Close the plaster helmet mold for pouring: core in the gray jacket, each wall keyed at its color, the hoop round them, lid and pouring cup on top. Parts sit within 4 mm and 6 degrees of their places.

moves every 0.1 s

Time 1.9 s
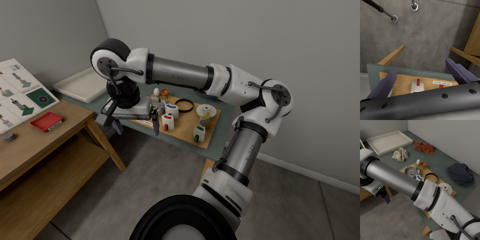C546 R467585319500600500400500506110e553552316

hold
B504502500
B516506500
B531512500
B544518500
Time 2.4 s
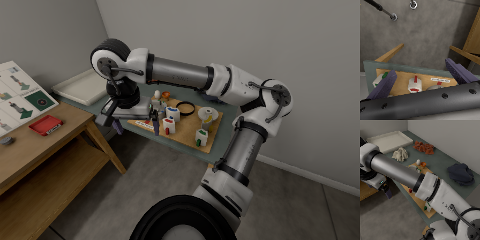C546 R467585319500600500400500506110e554552314

B550521500
B550520500
B544517500
B533513500
B518507500
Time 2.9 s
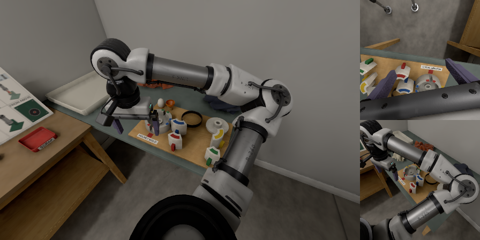C546 R467585319501600499400501506110e553552315

hold
hold
hold
hold
hold
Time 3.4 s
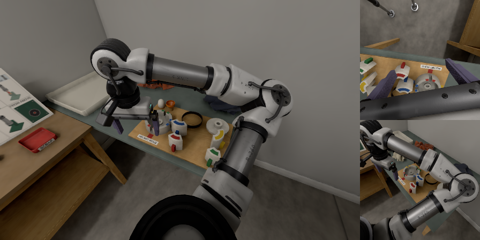C546 R467585319500600500400500506110e553552316

hold
R501498510500501500460e502492495
R501498523500503500460e502485492
R502505536500509500460e501490495
R502513544500516500500e498497500
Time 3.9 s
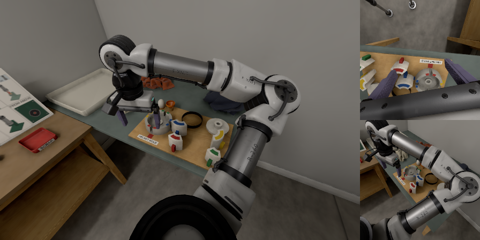C546 R467586330500600499401501515099e553548315

R502518550500522500460e496502504
R502519550501524500466
R502519550501525500500
R502519550501525500500
R502519550501525500500
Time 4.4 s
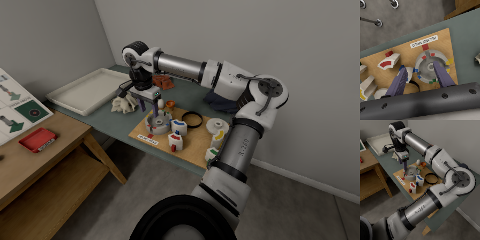C546 R469596356501600499417501555058e550550318

R502520549501524500500
R502519550501524500500
R502519550501525500500
R502519550501525500500
R502520550501525500500
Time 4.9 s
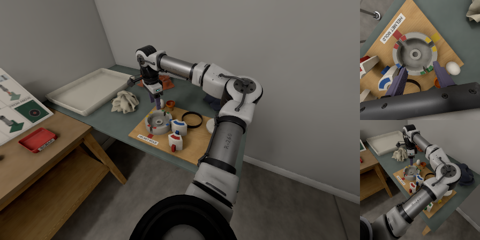C546 R471606382500600500449501586058e541554325

R502520550500525500500
R502519550501525500500
R501519550501523500500
R501517548501519500500
R501513540501512500500
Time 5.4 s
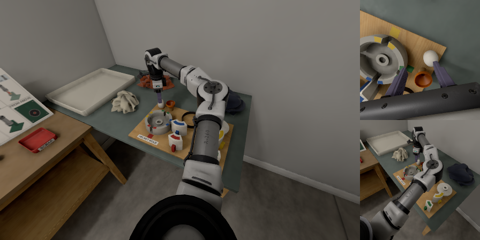C546 R472615408500600499485501599058e524561333

R501509530501506500500
R500505516
hold
R499500501
hold
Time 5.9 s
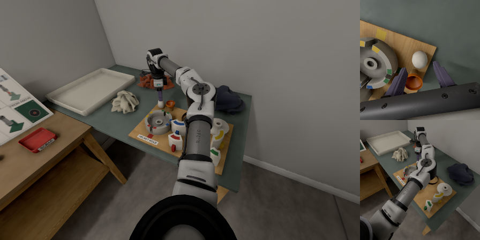C546 R472617414500600500488500599058e517564335

hold
hold
hold
R500511499
R500522499
R500529500
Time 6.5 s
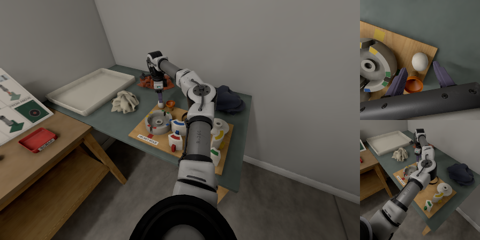C546 R472619413500600500488500599058e517566336

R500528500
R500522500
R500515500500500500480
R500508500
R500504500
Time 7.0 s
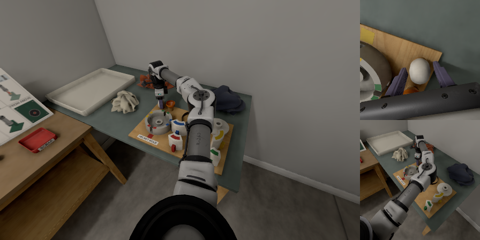C546 R472631414500600500488500599054e518571336

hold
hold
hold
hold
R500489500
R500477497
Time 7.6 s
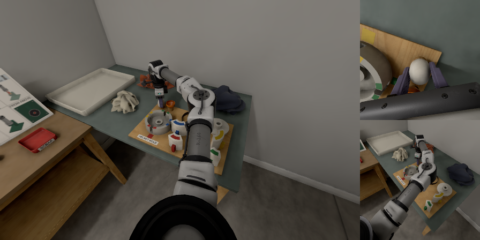C546 R472629413500600500488500599042e518570336

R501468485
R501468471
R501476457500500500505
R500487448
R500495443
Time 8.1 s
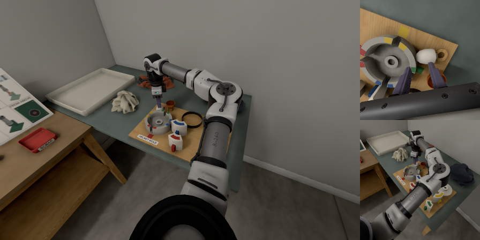C546 R472617394501600501488499599038e533560330

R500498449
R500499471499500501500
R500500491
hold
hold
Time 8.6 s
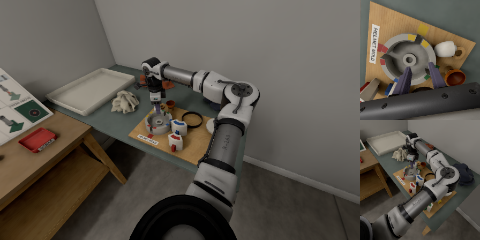C546 R472617384500600500488500599038e541558326

hold
R499497505500507500518
R498495510500515500500
R497497511500523500500
R496501510500528500500
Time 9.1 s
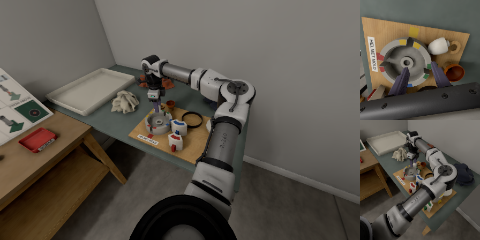C546 R472616387500600500513500599056e539557327

R497504510500530500500
R497505510500531500500
R497505509500532500500
R497505509500532500500
R498504510500531500500
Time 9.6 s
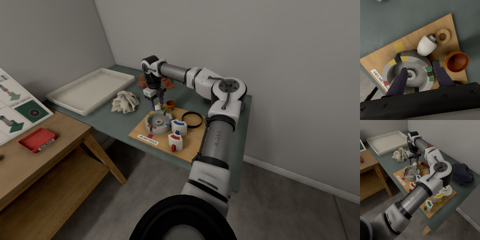C546 R470618392500600500565500576056e534557329

R497505510500531500500
R497504510500531500500
R497504509500531500500
R498504509500532500500
R498504510500531500500
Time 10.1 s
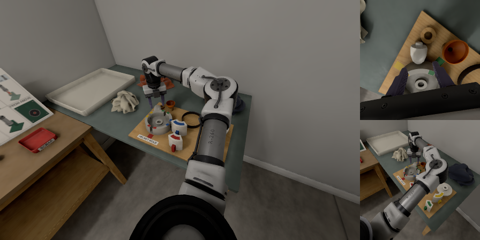C546 R469620397500600500596500529056e529557331

R496504512500525500500
R496504513500519500500
R497503509500511500500
hold
hold
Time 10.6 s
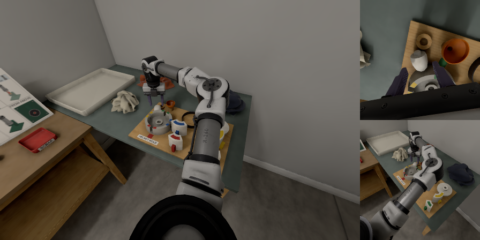C546 R467621402500600500600500506056e524558332

hold
R500510500
R500520500
R500525499501500500500
R499522500
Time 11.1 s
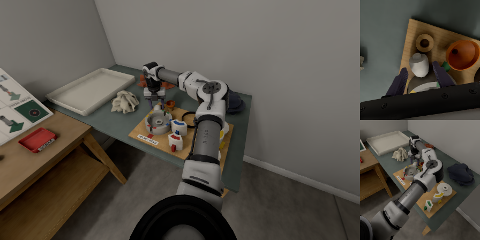C546 R467629401500600501600500506056e525561333

R500518500
R500513500500500500481
R500507500
hold
hold
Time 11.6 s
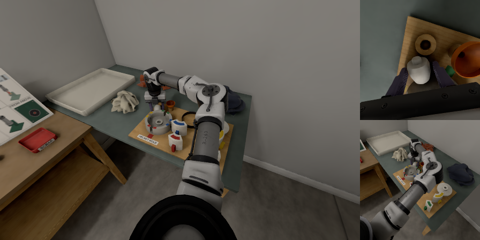C546 R467634402500600501600500506056e525564333

R500500500
hold
hold
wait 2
R499487502
R499472504
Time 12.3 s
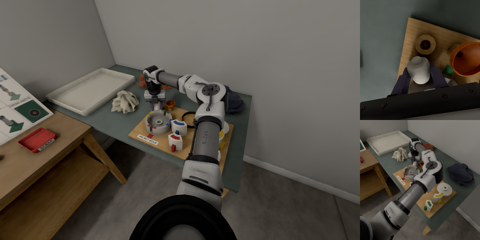C546 R467630402500600501600500506042e525563333

R501462503500497500500
R504462501500493500500
R509473499500488500500
R513485498500483500500
R515493497500481500500
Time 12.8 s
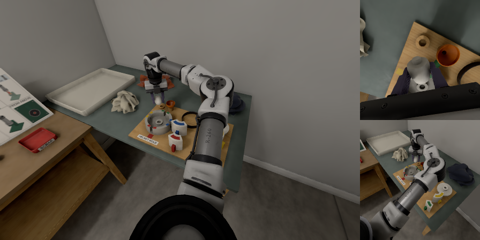C546 R470617402500600501597500522042e527557331

R516496496500481500500
R517498496500481500500
R517499496500480500500
R517500497500481500500
R516500496500481500500
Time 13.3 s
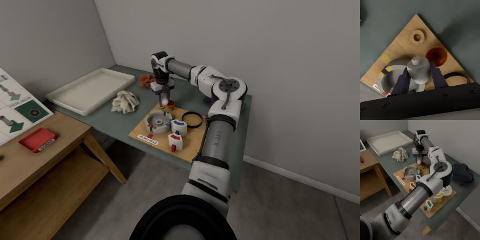C546 R480616400499600501582500557042e534557329

R516500496500481500500
R516499496500481500500
R516499496499481500500
R517500496499480500500
R517501496500480500500
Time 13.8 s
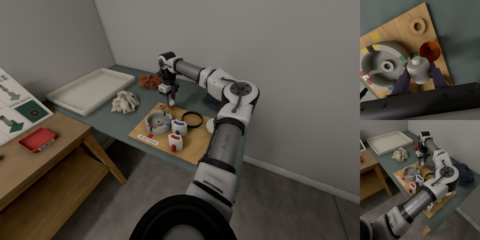C546 R489616398499600500556501583042e541557326

R517500497500481500500
R516500496500481500500
R516503496500482500500
R516513497500485500500
R515523497500489500500
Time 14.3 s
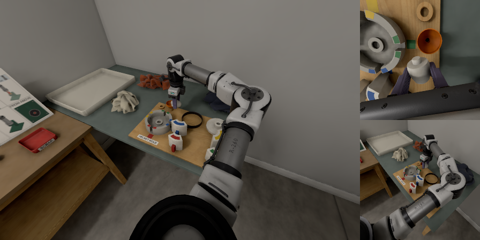C546 R497620396500600500528500596042e548559322

R509529498500494500500
R503527500
R499517501
hold
hold
hold
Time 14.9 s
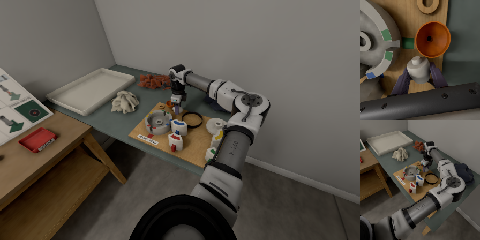C546 R499629396500600500525500597042e550565322

hold
R500506500
R500511500
R500513500
R500510500
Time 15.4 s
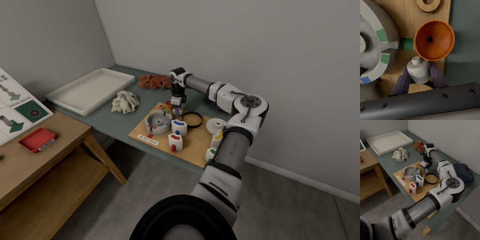C546 R499633396500600500525500597042e550566322

R500506500
R500503500500500500515
hold
hold
hold
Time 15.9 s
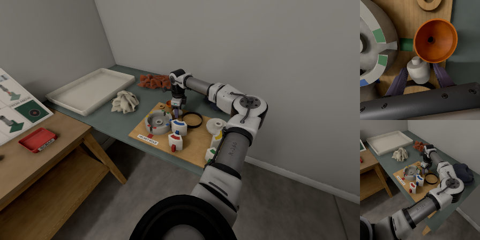C546 R499634396500600500525500597057e550567323

hold
hold
R500499500501500504500
R499499500503500509500
R499499500504500514500
R498498500504500518500
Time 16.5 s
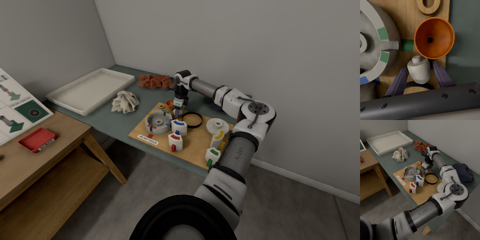C546 R498634396488599503525500597057e555570320

R498498501504500519500
R498498501505500519500
R498499501505500519500
R498499500505500519500
R498499500505500519500
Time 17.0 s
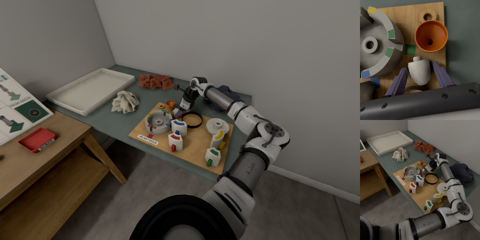C546 R497633396456589511525500597057e566583310

R498499501504500519500
R499499501504500518500
R499500501504500516500
R499499500503500513500
R499500500502500509480
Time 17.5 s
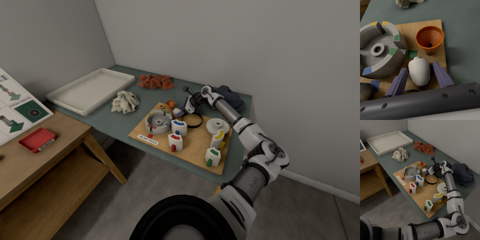C546 R497633396430570518525500597057e570598303

R499500500502500506500
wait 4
R500500500500500500493
R500500500500500500504
hold
hold
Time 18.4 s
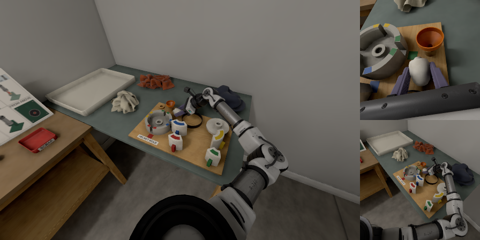C546 R496633396428567519525500597043e570601301

R500488500
R500476500
R497466498499500498500
R494464496499500496500
R492473494498500490500
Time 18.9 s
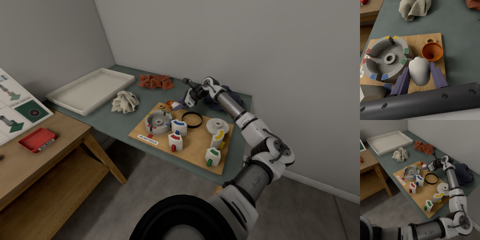C546 R495621396430569518525500597043e571593303

R492486493496500485500
R492496493495500482500
R492499493495500481500
R493500492495499480500
R493500492496499480500
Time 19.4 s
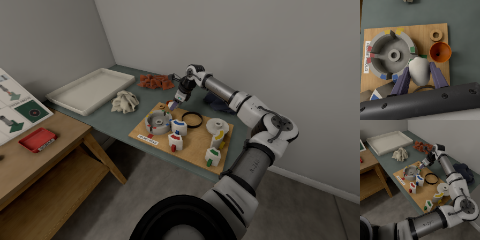C546 R491617392458590510524500597043e566574310

R493500492496500481500
R493500493495500481500
R493501493495500481500
R493501493495500481500
R493501492496500481500
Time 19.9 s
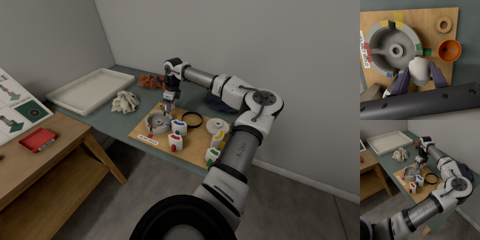C546 R487617388488599503525500597043e553560319

R493500492496500481500
R494500492495500481500
R494500492495500480500
R493500492495499480500
R492499493495500481500
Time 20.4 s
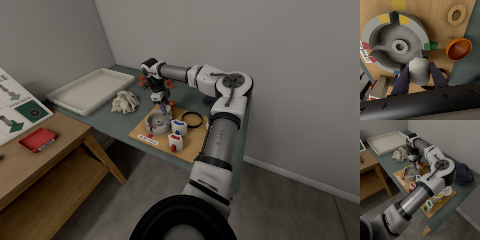C546 R483617383526596493524500597043e536552326

R493500493495500481500
R493499492496500481500
R493499492496499481500
R492498493495499481500
R492499493495500480500e459503508
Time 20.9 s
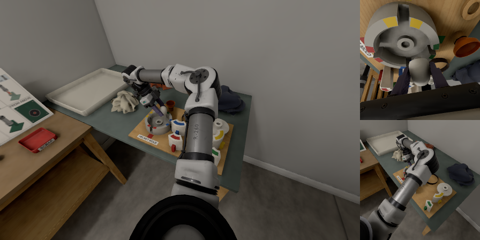C546 R479616380557581486524500597043e516551332

R491499492496500481500e457498505
R488500490497500484500e462498502
R486500490497500489500e467499501
R490501494498500494500e480500500
hold
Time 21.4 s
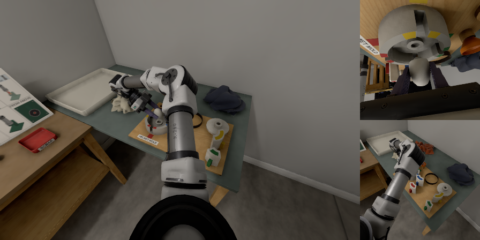C546 R474617376573566482524500597043e499551334

hold
hold
R500504499
R500509499
R500515500500500501500
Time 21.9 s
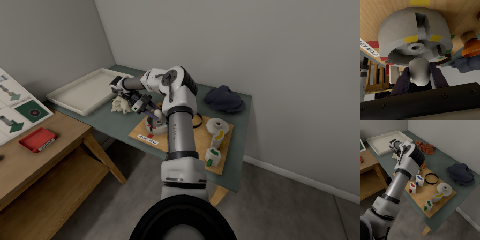C546 R474619375572566482524500597043e499552334

R499519500
R499519500
R500516500
R500509500
R500505499500500501514
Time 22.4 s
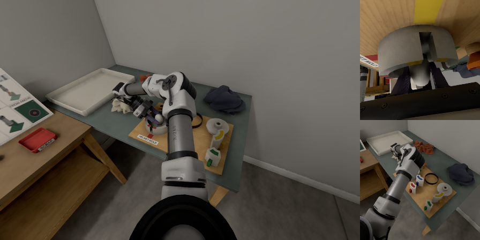C546 R474627376572567482524500597043e498556335

hold
hold
R500501500500500500500
hold
hold
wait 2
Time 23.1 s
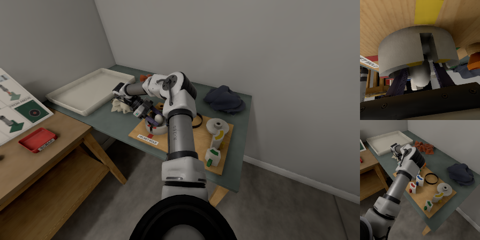C546 R474627376572567482524500597057e498556335

R500489500
R501478498
R505471493502501503500
R509471487503501506500
R511477484504502510500
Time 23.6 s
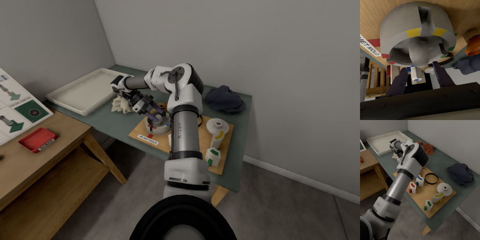C546 R476617373569571483525499597057e504548332

R511485483505503513489
R512491482505503514500
R512493481505503513500e542484483
R511495480505503513500e545494484
R511497480505504514500e549504485
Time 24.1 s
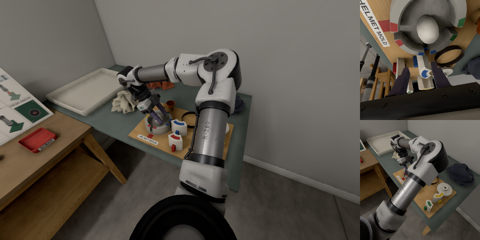C546 R481611363550586488530496595046e526538324

R512498480504504514500e550510484
R512498481504504514500e550514482
R512498480504503514500e548518481
R512498480504503514500e545515477
R512498481504504514500
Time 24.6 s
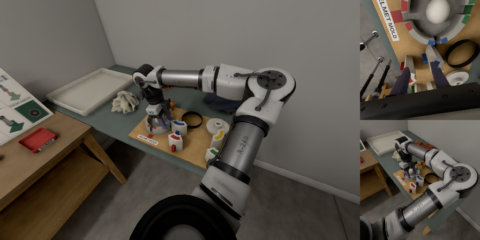C546 R487611353528596493536496593046e552545314

R512499480504504514500
R512499480503504514500
R512500480503503513500
R512501480502502510500
R512502481501502506500
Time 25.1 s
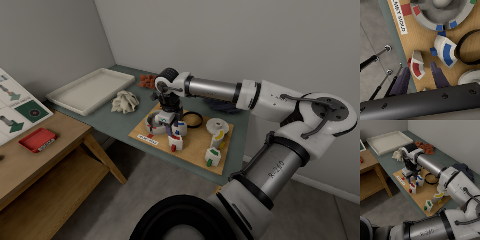C546 R493610343504600499542499591046e571550297

R508501488500501503500
hold
R500500499500500500500
hold
hold
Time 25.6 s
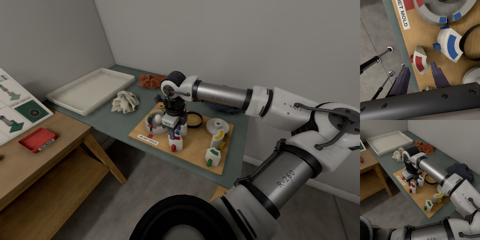C546 R496611338500600500543500590046e574551293

R501508500
R501516500
R501519500
R500517500
R500514500
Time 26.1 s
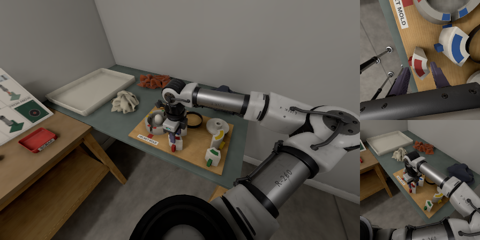C546 R496618339500600500544500590046e574554294

R500511500500500500478
R500506500
R500503500
hold
hold
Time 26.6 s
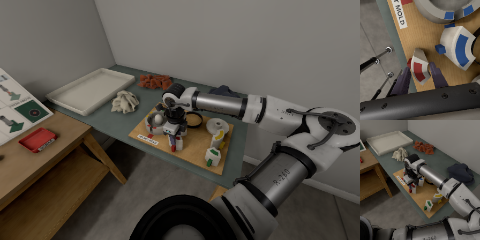C546 R496621339500600500544500590035e575556295

hold
hold
hold
hold
R495489504
R489478511
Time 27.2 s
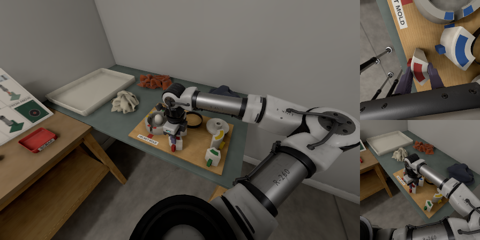C546 R496619339500600500544500590032e574555295

R480472520
R472471528
R467471533
R465473534
R465477534
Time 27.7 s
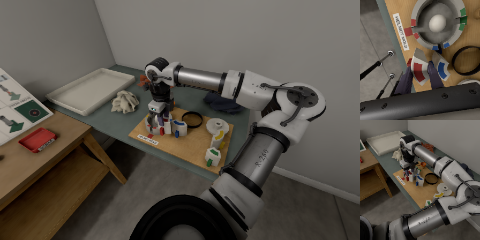C546 R483606352500600500543500590032e560548309

R465481534
R470488529
R477495522
R488499512
hold
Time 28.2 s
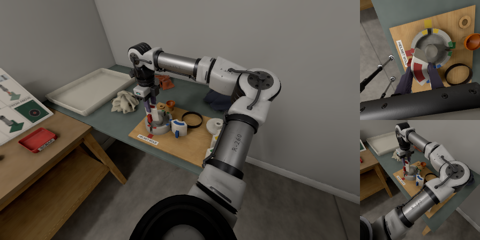C546 R468599367500600500543500590032e545547320

hold
hold
R500512500499499500500
R500523500499498501500
R500526500
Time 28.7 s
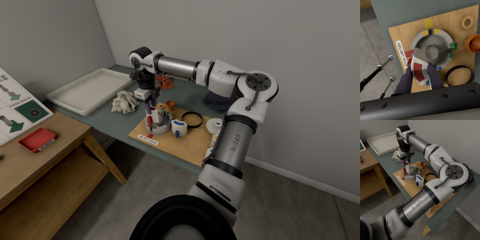C546 R468602367500600499543501590032e545549321

R501521501
R501519501
R500519500
R500518500
R500517500
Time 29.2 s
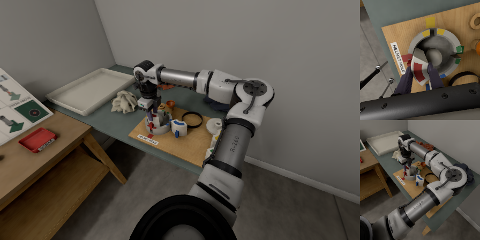C546 R468615367499600500542501591032e546554322

R500511500
R500505500500500500514
hold
hold
hold
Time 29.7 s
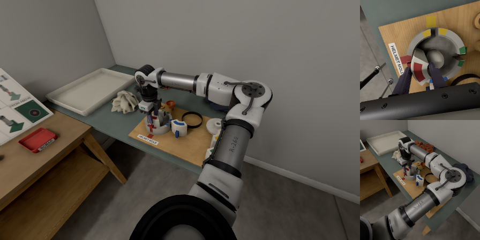C546 R468618367499600499542501591039e546556322

hold
hold
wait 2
R500490500
R503480499
R514475497
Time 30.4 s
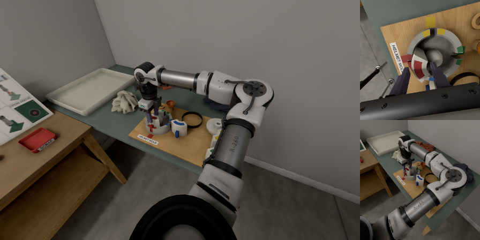C546 R469614367499600499542501591046e547554321

R527477494500499499500
R539487491500498499500
R545498489500497500500
R547505489500497500500
R545507489
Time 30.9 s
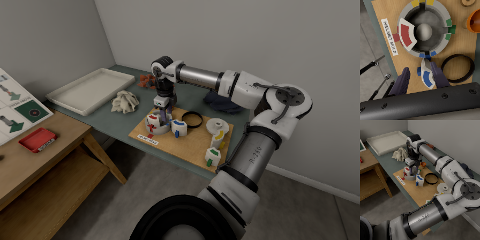C546 R488609362499600500539500592046e561552309

R536507491500499499500
R526505494
R514503497500499500500
hold
hold
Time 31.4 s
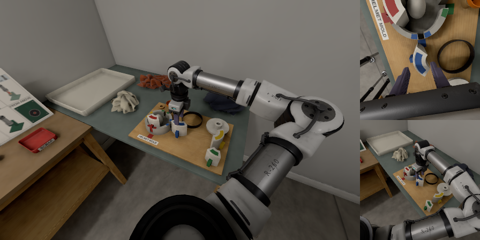C546 R500611359499600500537500593046e569554301

hold
R500507500
R500515500
R500519500
R499517500
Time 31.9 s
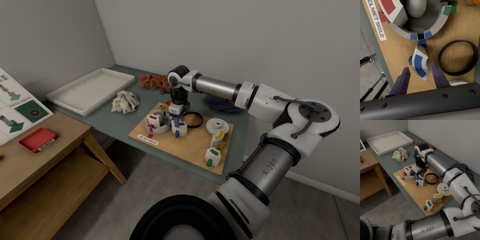C546 R500616359500600500537500593046e569556302

R499513499
R500510499500500500477
R500506500
hold
hold
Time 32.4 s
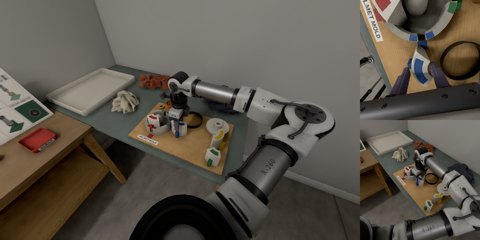C546 R500621359500600500537500593040e569558303

hold
hold
hold
hold
R500488500
R500475501500499500500
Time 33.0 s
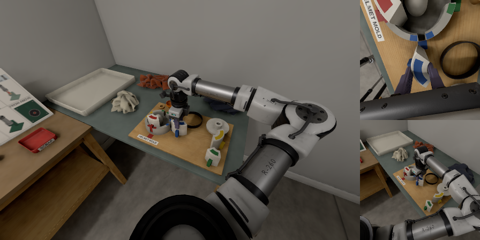C546 R500619359500600500537500593033e569557302

R498469502500490500500
R496471503500479500500
R495475504500471500500
R494478505500468500500
R492481505500467500500
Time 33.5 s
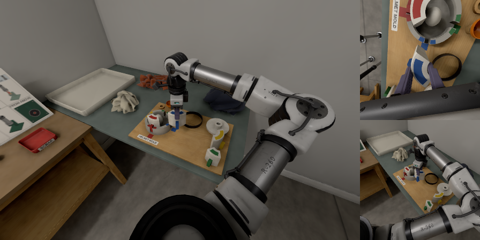C546 R497604361500600500494500600033e567554304

R491483506500467500500
R489484507501467500500
R487486509501467500500
R486487510500467500500
R486489510500467499500
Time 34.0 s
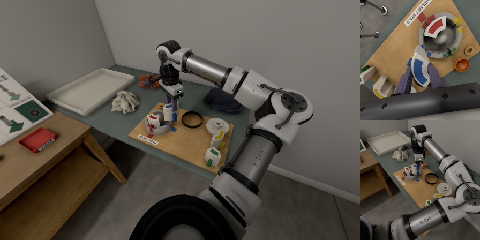C546 R491596365500600500438500579033e561554310

R485491510500467500500
R484493511500468500500
R482496512500475500500
R483499511500483500500
R489500507501491500500
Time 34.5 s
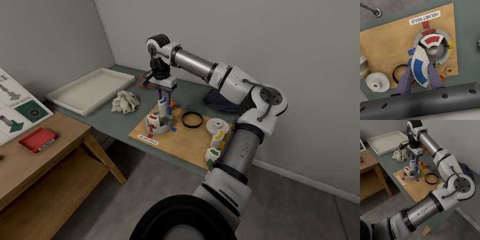C546 R482594371500600499410500544033e553556318

hold
hold
R500499500500500500500
hold
R500502500
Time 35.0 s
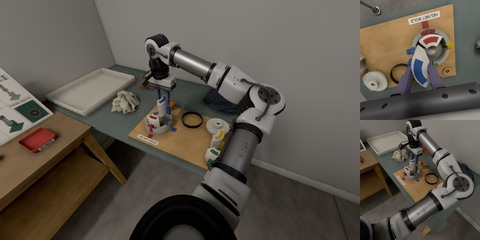C546 R482594371500600500410500543033e552556319

R499511499499500500500
R498521500
R497527501499499499500
R498529501
R498525500
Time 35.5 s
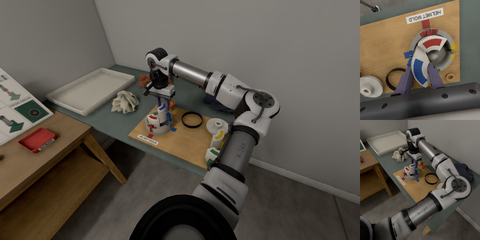C546 R481607372501600499409502542033e552561320

R499520499
R500517500
R500517500
R500516500
R500514500
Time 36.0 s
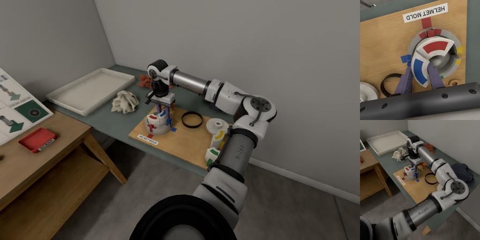C546 R481616372501600499409501542033e553566320

R500510499
R500505499500500500513
R500501500
hold
hold
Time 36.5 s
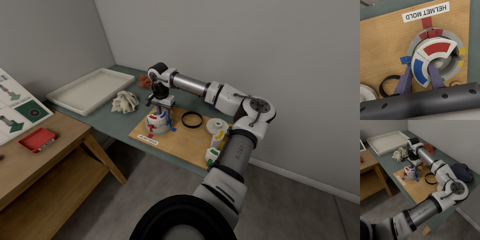C546 R481618372501600499409502542042e553567320

hold
hold
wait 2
R500489500
R503478499
R516476493500501500500
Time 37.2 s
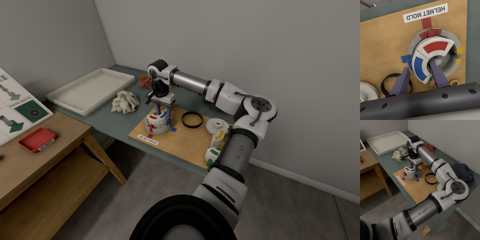C546 R481613371501600499409501542046e553565320

R531483485500503500500
R543491480500505500500
R548497478500506500500e537505465
R549500477500507500500
R549501477500507500500
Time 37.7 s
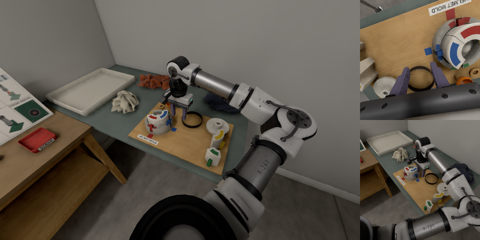C546 R502609361501600499413501550046e570565304

R549501477500507500500
R549501477500506500500
R549501477500506500500e524495453
R548501477500507500500e521487449
R548502477500507500500e517492451
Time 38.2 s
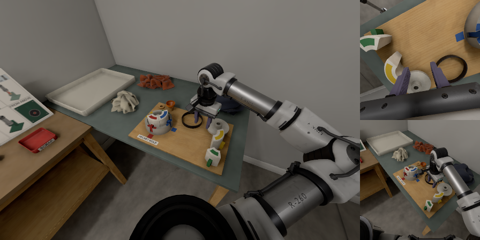C546 R528610349500600500420500560046e584564280

R547503478500506500500
R539503482500504500500
R528503487
R514502493
hold
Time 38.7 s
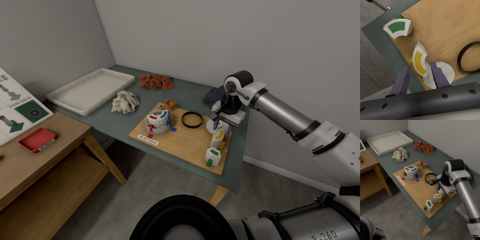C546 R546611341500600500424500565046e589566263

hold
R500500500
R501502500
R501508500
R500515500
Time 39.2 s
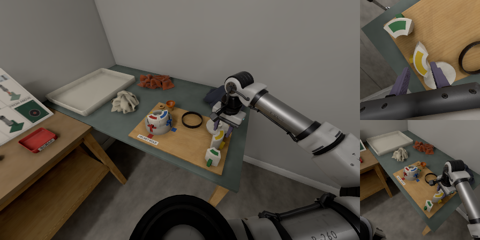C546 R546612340500600500424500565046e589566263

R500518500
R500517501
R500513500
R499510500500500500477
R500506500
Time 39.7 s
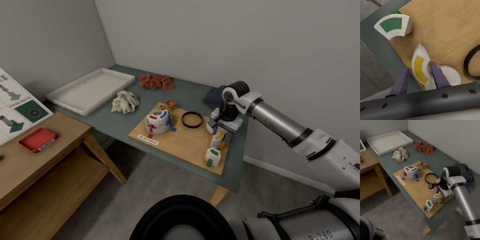C546 R546620340500600500424500565046e590570262

R500503500
hold
R500500500
hold
hold
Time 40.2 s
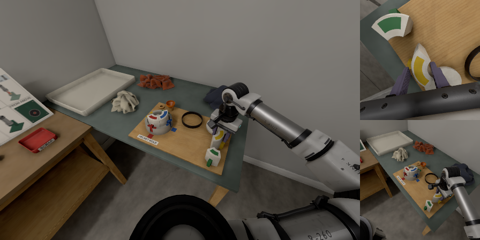C546 R546621340500600500424500565038e590570262

hold
hold
R499486501
R497471502500502500500
R490459505500508500500
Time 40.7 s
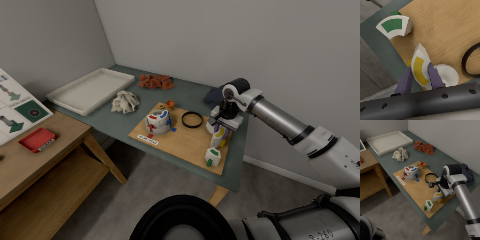C546 R545615341500600500425500566033e589567263

R482456508500515500500
R476463511500524500500
R474475513500531500500
R472485514500535501500
R471490514500535501500
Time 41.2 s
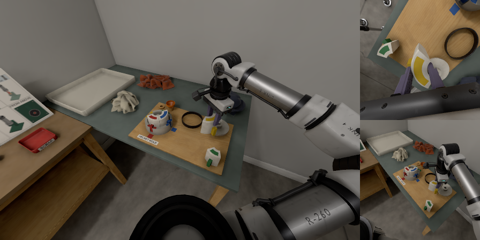C546 R533599347500600500461500592033e584554274

R470493515500535500500
R469495515500535500500
R469497515500535500500e485489525
R470497515500535500500e485497528
R470497515500535500500e484497527
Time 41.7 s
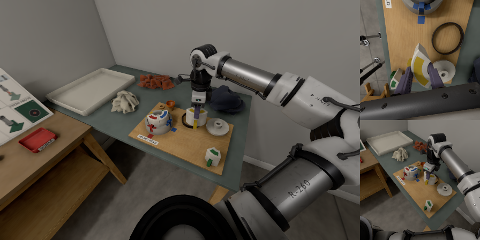C546 R517597355500600499523501597033e575547287

R469497515501535500500e484500527
R469497515501536500500e483499526
R469497515500536501500e482502527
R469497515500535500500e481503527
R469498515500535500500
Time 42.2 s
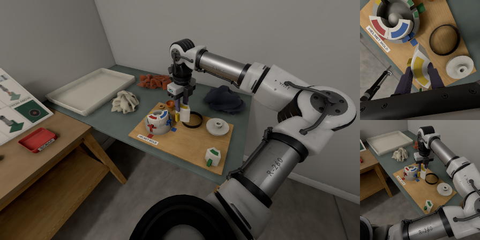C546 R501595363500600500577500564033e566547302

R469498515500535500500
R470497515500535500500e477500523
R470497515500535500500e477504523
R469498515500535500500e475498520
R469497515501535500500e474498520
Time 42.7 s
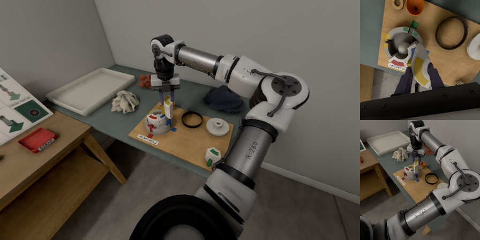C546 R485594371500600499600500506033e553545313

R468497515501535500500e474504521
R467499516500535500500e470503521
R465500517500533500500e466497518
R467501516500523500500
R472502513500512500500
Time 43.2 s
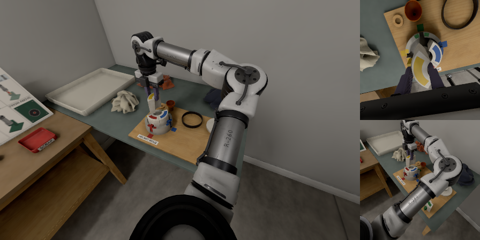C546 R467594380500600500587500451033e537545323

R484502508
hold
hold
hold
R500510499
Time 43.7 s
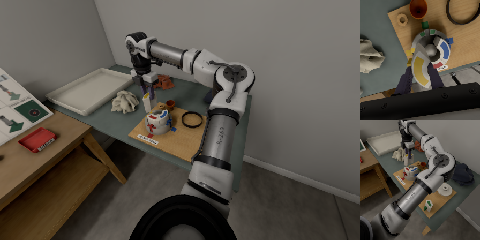C546 R463594382500600500585500448033e533545325

R500521498
R501528498500499500500
R501527498
R501524498
R501519499
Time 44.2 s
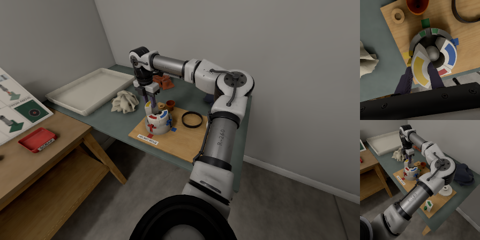C546 R464607381500600500586500448033e535551326

R500517500
R500517500500500501500
R500516500
R500514500
R500509499
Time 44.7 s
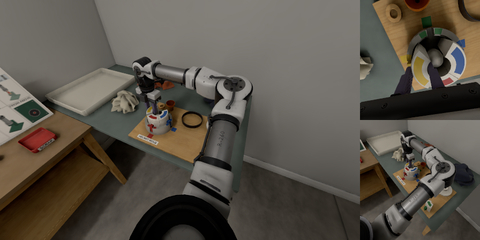C546 R464616381499600500586501448033e536555327

R500505499500500500513
hold
hold
hold
hold
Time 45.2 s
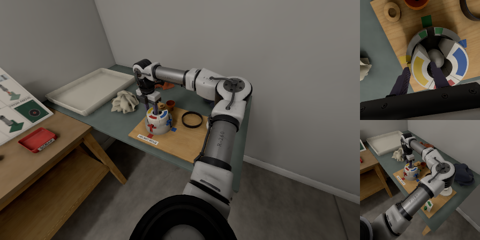C546 R464617381499600500586501448046e536555327

hold
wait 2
R501489500
R504478497
R516473487500505500500
R528477477500511500500
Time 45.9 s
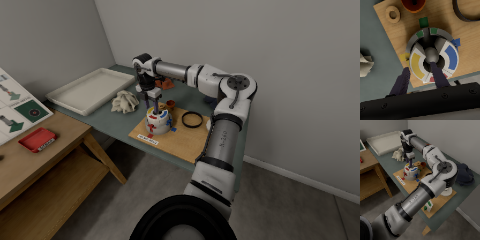C546 R466610378499600500584501446046e539551325

R537485470500519500500e538486473
R540493466500526500500e543500472
R542499465499530500500e543504469
R543502465499531500500e540499464
R542502465499531500500e538501462
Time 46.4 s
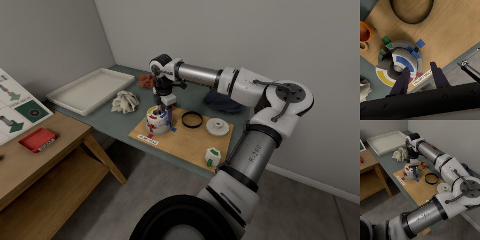C546 R485607363499600500557501418046e560549309

R542502464499531500500e537508461
R542502465499530500500e535506457
R542503465499530500500e530498452
R542502465500531499500e526493448
R542502465500531499500e523494445
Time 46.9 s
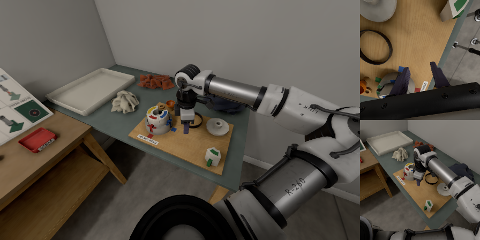C546 R509608343500600501500501400046e578549284

R541503465499530500500
R541503465499530500500
R541503466499528500500
R540504467500524500500
R533505473500515500500
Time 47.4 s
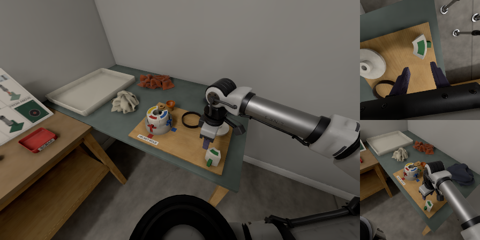C546 R528610326500600500454500411046e586548253

R523504480499507500500
R512502490499502500500
hold
hold
hold
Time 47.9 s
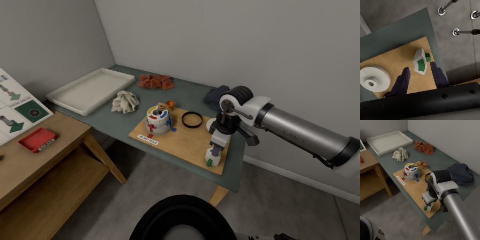C546 R537611319500600500445500417046e586549244

R500500500
R500502500
R500508500e502506502
R499515500e503509503
R499518500e503509503
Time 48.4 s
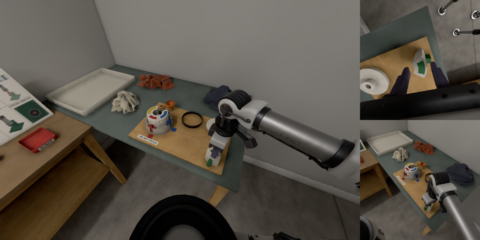C546 R537615319500600500445500417046e587551244

R499517500
R500513500
R500510500500500500477
R500506500
R500503500
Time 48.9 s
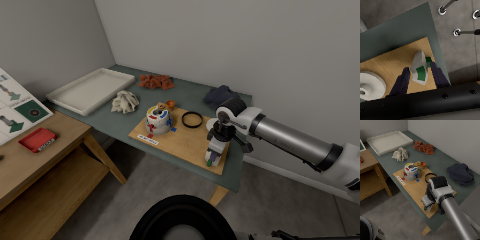C546 R536621319500600500445500417045e588553245

hold
hold
hold
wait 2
R499486502
R496472505500498500500
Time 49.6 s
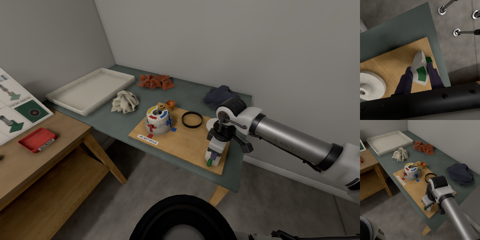C546 R536619319500600500445500417032e587553245

R490465512500489500500
R484466518500479500500
R481474521500471500500
R481483521501467500500e498505535
R481489521501466500500e498509536
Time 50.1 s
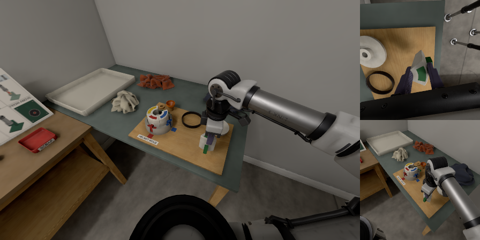C546 R529604328500600500481500402032e586549258

R481492521500466500500e496508536
R480494522500465500500e494507536
R480495522500465500500e493508536
R480495522501465500500e492508534
R481496521501465500500e490508533
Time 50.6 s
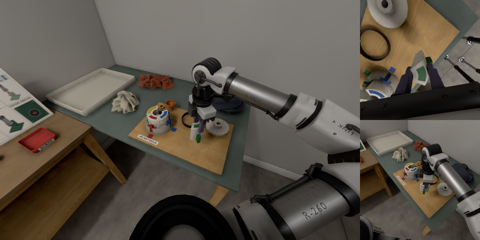C546 R519601338500600499537500407032e582553277

R480496521501466500500e489508532
R480495522500466500500e487506532
R480495522500465500500e486507531
R481496522500465500500
R480496522501465500500
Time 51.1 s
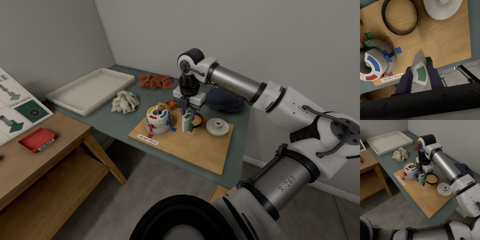C546 R508598351500600500588500453032e575557294

R480496521501465500500e482491522
R480495521500465500500e482489520
R481495522500465500500
R480496522501465500500
R480496522501466500500
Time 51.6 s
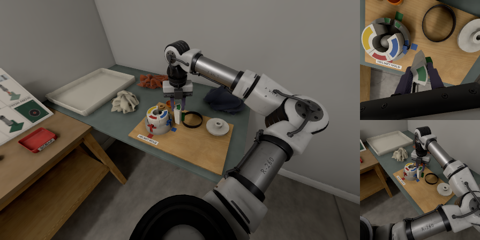C546 R497596362500600500599500515032e565556306

R480495522500466500500e479496520
R481496522500465500500e478490517
R481497521501465500500
R480497522501465500500
R478497524500465500500
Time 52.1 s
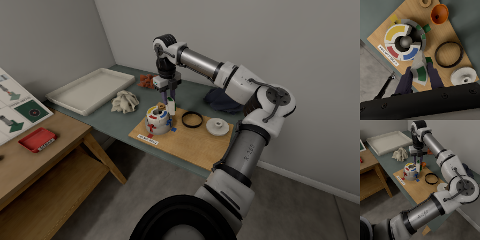C546 R487594374500600500571500570032e554555317

R476498526500467500500
R477500525500477500500
R480501521501487500500
R488501513501495500500
hold
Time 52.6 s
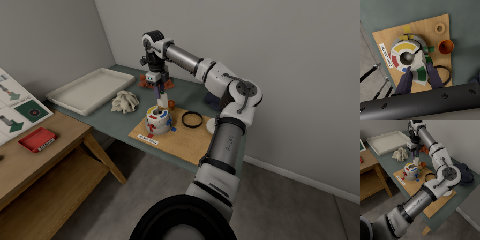C546 R477594385500600500542500591032e541556325

hold
hold
R500510499
R500521498
R499529498500501499500
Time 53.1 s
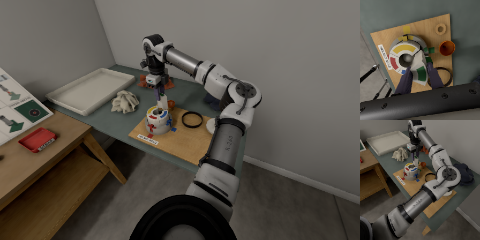C546 R477597385500600500542500591032e542558326

R499529497501501499500
R499525498
R499520499
R499517500
R500517500
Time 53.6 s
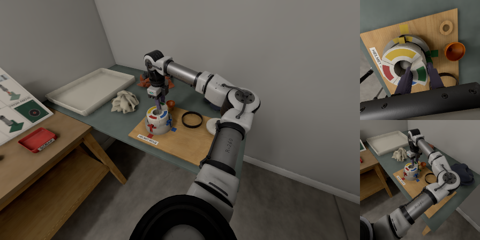C546 R476611385501600501543499590032e543564326

R500516500
R500515499
R500510499
R500504500500500500514
hold
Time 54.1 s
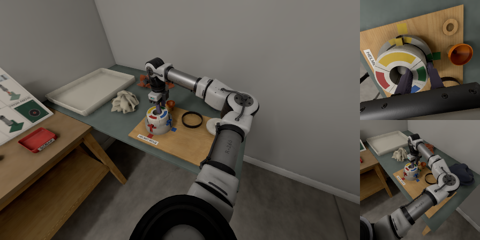C546 R476617384501600501543499590032e544567326

hold
hold
R500500500
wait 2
R501490500
R503479499
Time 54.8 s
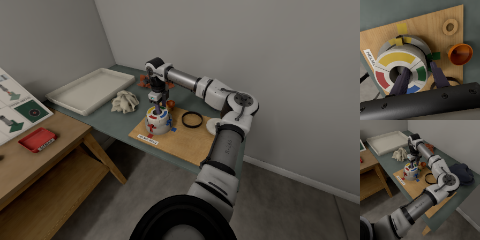C546 R476616384501600501543499590046e544566326

R512472495
R523475491
R533491487
R540510485499499501472
R541523484
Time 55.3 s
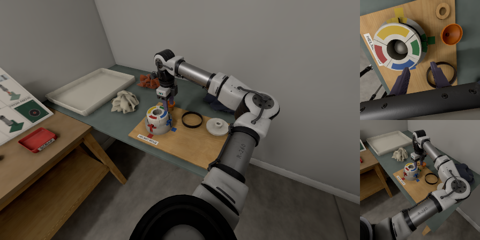C546 R489609379500600501542499591046e555563319

R541526484
R540526483500499500500
R539523484e529518473
R533517487499499500500e522513477
R524510490e515508483
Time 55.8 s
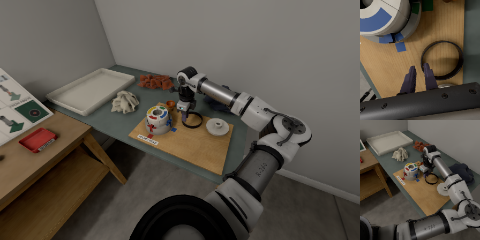C546 R508621372500600500541500591018e570571305

R513504494e509503489
hold
R501501500500500500500
R500500501
R500501500
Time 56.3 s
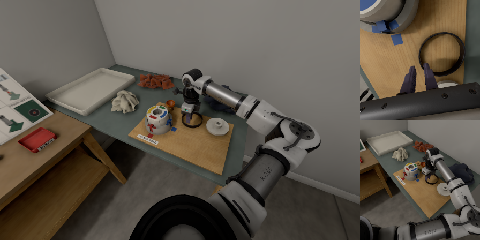C546 R513623370500600500541500591018e572572302

R500508500
R500516500
R500519500
R500517500
R500513500
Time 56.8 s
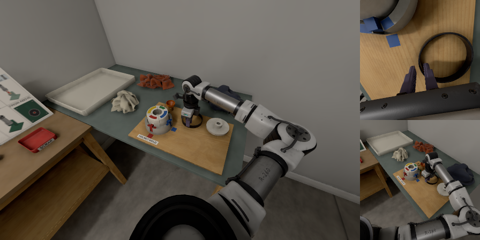C546 R513630370500600500541500591018e573575302

R500510500500500500482
R500506500
R500503500
hold
R500501500
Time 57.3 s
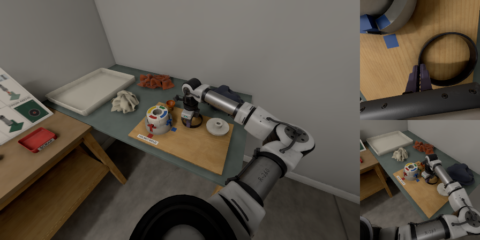C546 R513633370500600500541500591004e573576302

hold
hold
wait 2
R499489500
R498476500
R494461500
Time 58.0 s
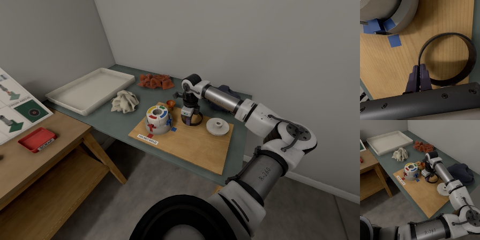C546 R513626369500600499541501591004e572574303

R489454498
R479455497
R469462495
R460473494
R455482493
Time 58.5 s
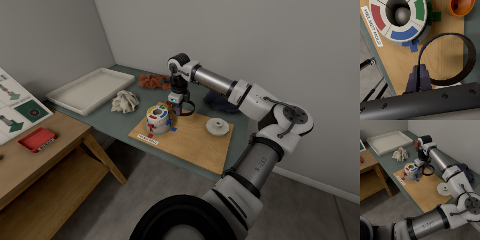C546 R497607367500600500541500591004e566563308

R451490492
R450494492
R450498492
R453499492e471498522
R461501493
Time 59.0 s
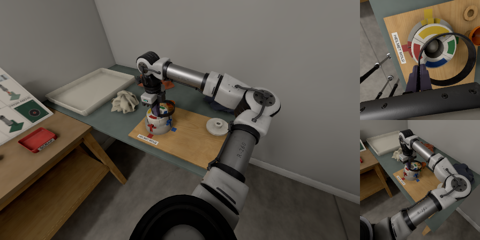C546 R472605363500600500541500591004e552560320

R472501496
R485501498
hold
hold
hold
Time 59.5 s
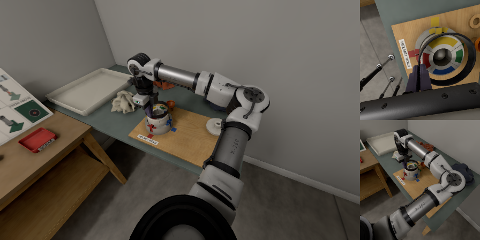C546 R466606362500600500541500591004e547560323

R500503500502500499500
R499506500503500499500
R500509500503500499500
R500512500
R500512500
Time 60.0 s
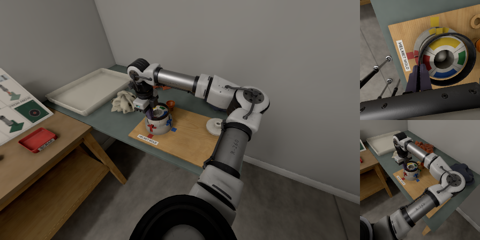C546 R466610362501600503541497591004e547561323

R500510500
R500506500
R500503500500500500514
R500501500
hold
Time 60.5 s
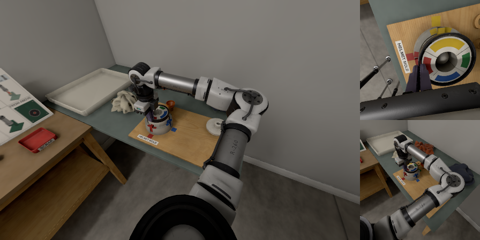C546 R466613362501600502541498591004e547562323

hold
hold
hold
hold
hold
R504491501
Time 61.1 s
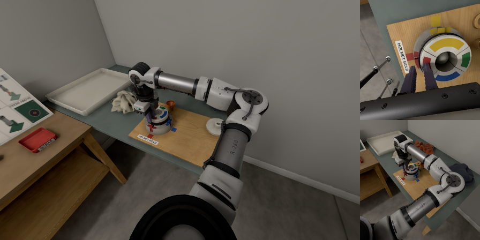C546 R466613363501600503541497591018e547562323

R510484501
R527488502
R543498503
R552505504
R553507503500500500538
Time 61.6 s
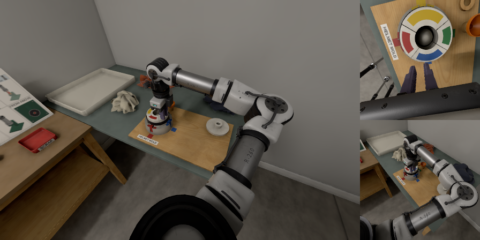C546 R485610364501600503541497591018e558561315

R553508503499500500500
R553508504
R553509504
R553509504e523513474
R553508504499500500500e521512474
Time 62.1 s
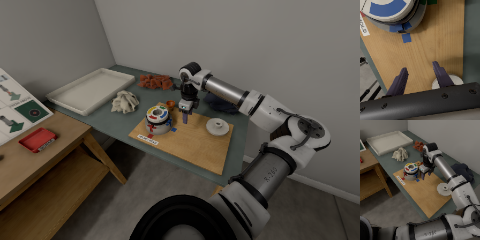C546 R510614365500600502541498591056e573567301

R553508504
R553509504
R553509504
R552509503499500500500
R551508503
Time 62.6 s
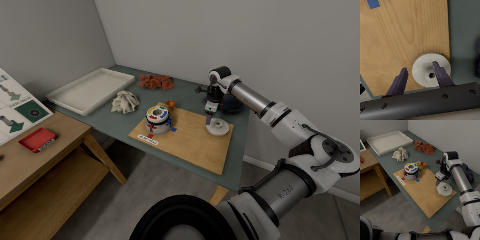C546 R541619367499600500541500591056e581571288

R542507503
R530506503
R516503501
hold
hold
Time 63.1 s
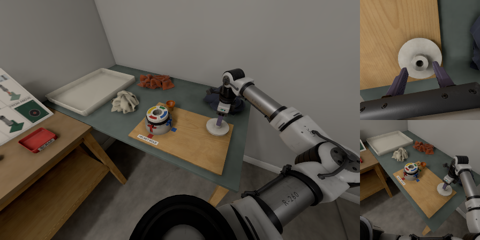C546 R552621368500600500541500591056e583572284

hold
R500500501
hold
R500506500
R500517499
R500523499
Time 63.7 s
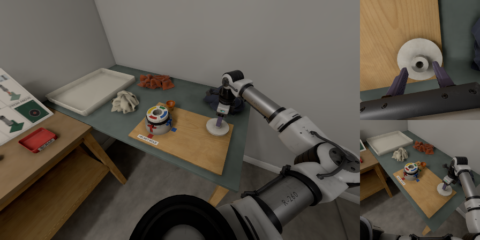C546 R552624368500600500541500591056e584573284

R500520500
R500512500500500500476
R500506500
hold
R500501500
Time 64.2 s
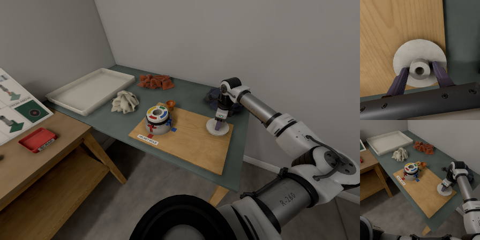C546 R552630368500600500541500591056e584576284

hold
hold
hold
hold
hold
hold
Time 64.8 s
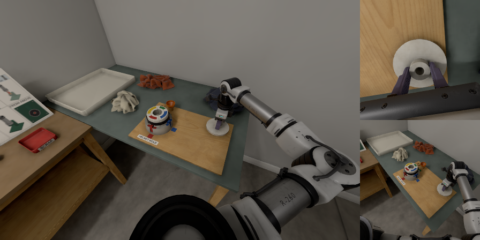C546 R552630368500600500541500591042e584576284

R498487500
R494474501
R484464502
R472461502
R460467504e489485519
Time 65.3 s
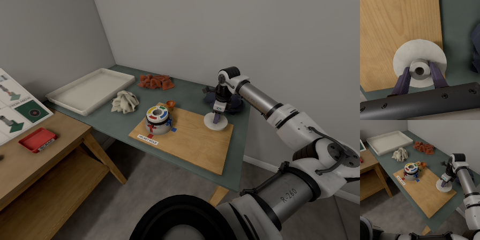C546 R546617368500600500541500591042e582570287

R454476504e486489524
R450484505
R448488505
R447490505
R447491505
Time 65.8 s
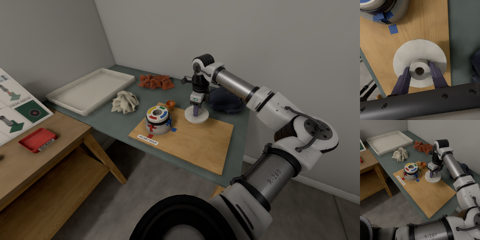C546 R519609371500600500541500591042e573564300

R448490505
R447491504
R447491504
R448492505
R448493505
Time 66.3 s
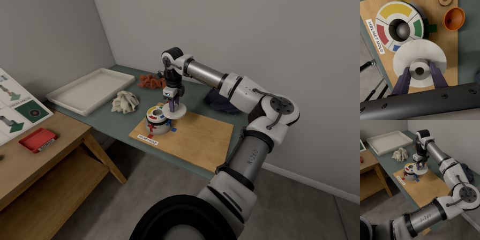C546 R492604374500600500541500591042e558560315

R449495504
R458498504
R470500503
R485501502
R495500500
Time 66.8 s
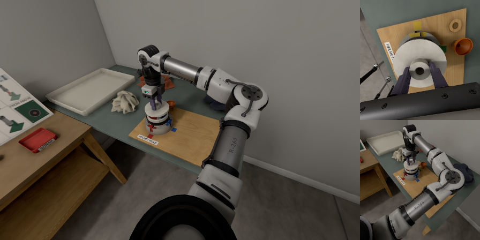C546 R473604376500600500541500591042e545558324

hold
hold
R500504500
R500509500
R500512500
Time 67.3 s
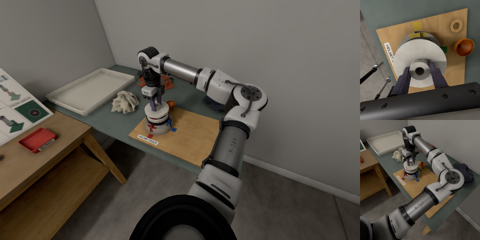C546 R473606376500600500541500591042e545559324

R500512500
R500509500
R500505500500500500514
hold
hold
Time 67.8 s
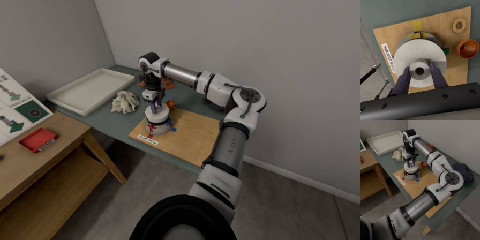C546 R472609376500600500541500591042e546561324

hold
hold
hold
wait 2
R501488501
R503478505
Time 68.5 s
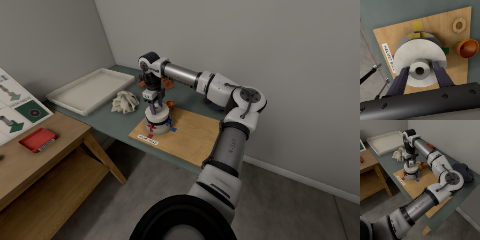C546 R473608376500600500541500591056e545560324

R510478521
R517487538
R522501548
R523513549500500500511
R521524547
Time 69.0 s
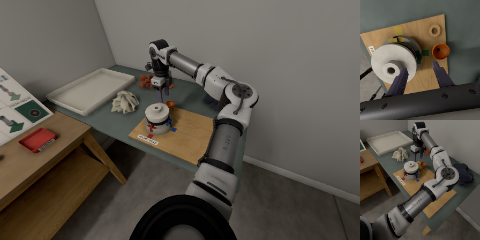C546 R481604394499600500541501591056e540560327

R519530542
R513533529
R507529515
R502518506
hold
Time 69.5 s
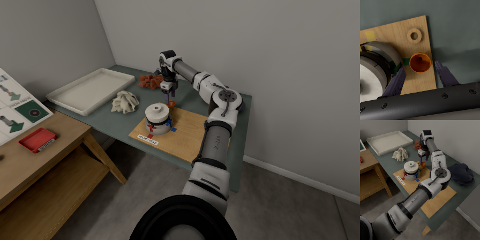C546 R487617407499600500541500591067e534567331

R500501500500500499500
hold
hold
hold
R500511500
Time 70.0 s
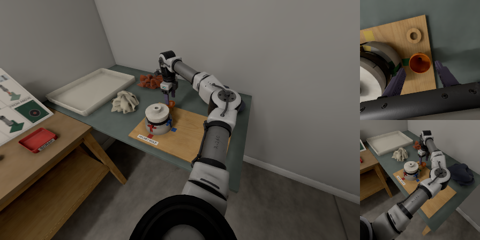C546 R487618407500600500541500591067e534567331

R500522499
R501524499
R501517500500500501485
R500509500
R499504500500500500500
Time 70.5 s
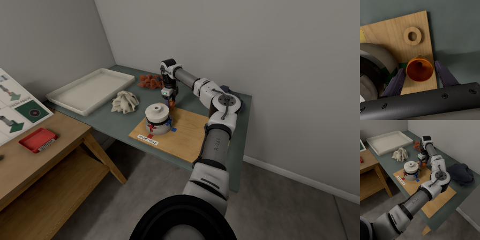C546 R488627407499600500541500591060e535572331

R499501500
hold
hold
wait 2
R500491500
R500479500
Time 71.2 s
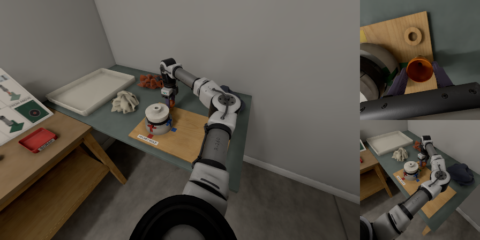C546 R487624407500600500541500591053e535571331

R499467498e499486498
R498460494e499485499
R494455486e503479495
R489455477e506476493
R485460467e510479491
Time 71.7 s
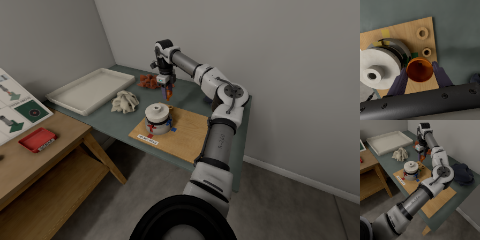C546 R484603400500600500541500591053e536561329

R482467461
R480475456
R479481455
R481489461
R486497470
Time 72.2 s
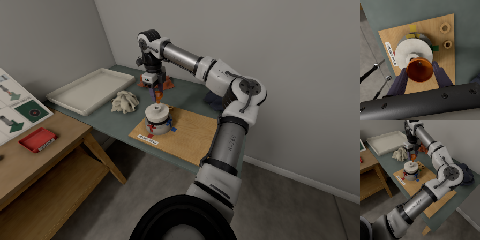C546 R474592379500600500541500591053e542554324

R492501483
hold
hold
hold
R500504500
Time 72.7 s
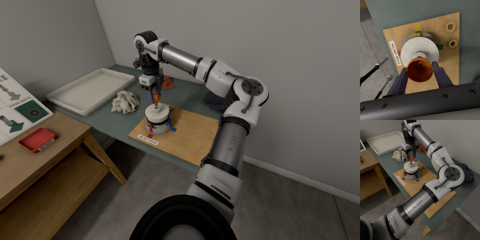C546 R472593376500600500541500591053e543553323

R500508500
R501512500
R500515500
R500516499500500501500
R500514499
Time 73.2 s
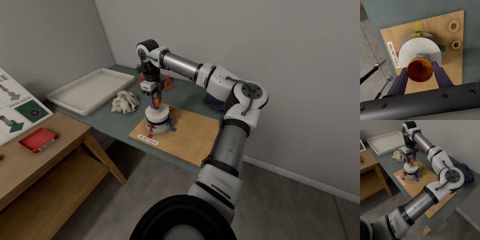C546 R473600375499600500541501591053e544557324

R500508500
R499503500500500500514
R499501500
hold
hold
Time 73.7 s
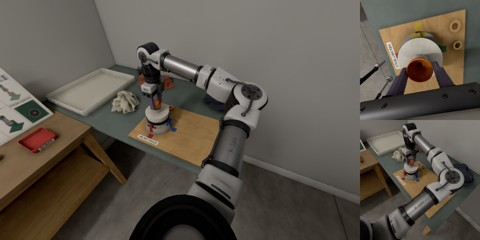C546 R472601376499600500541501591055e545558324

hold
hold
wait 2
R501490500
R501478500500500500540
R500465498500500500540
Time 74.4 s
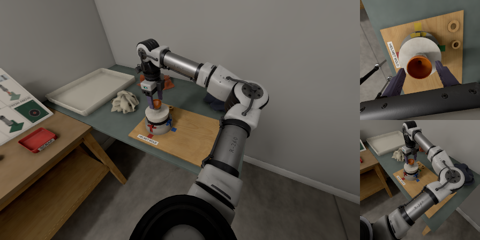C546 R473597375499600500541501591067e544556323

R501457494500500500540
R503455485500500500536
R505459478
R504469477
R504480481
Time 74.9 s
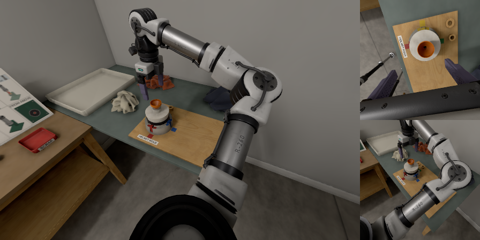C546 R474576367499600500541501591109e545545319

R502491489
R501497496
hold
hold
hold
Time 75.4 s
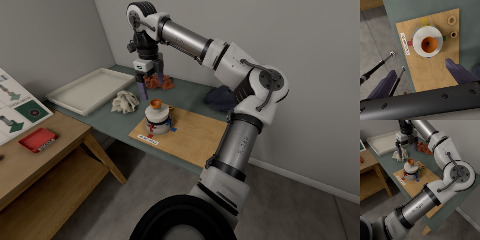C546 R474574364499600500541501591110e546544318

hold
hold
hold
hold
hold
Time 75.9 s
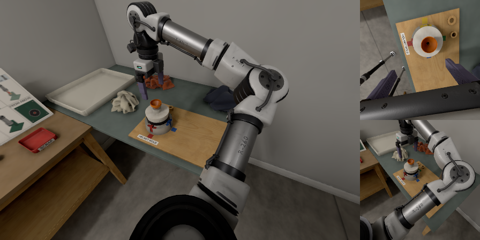C546 R474574365499600499541501591110e546544318

done
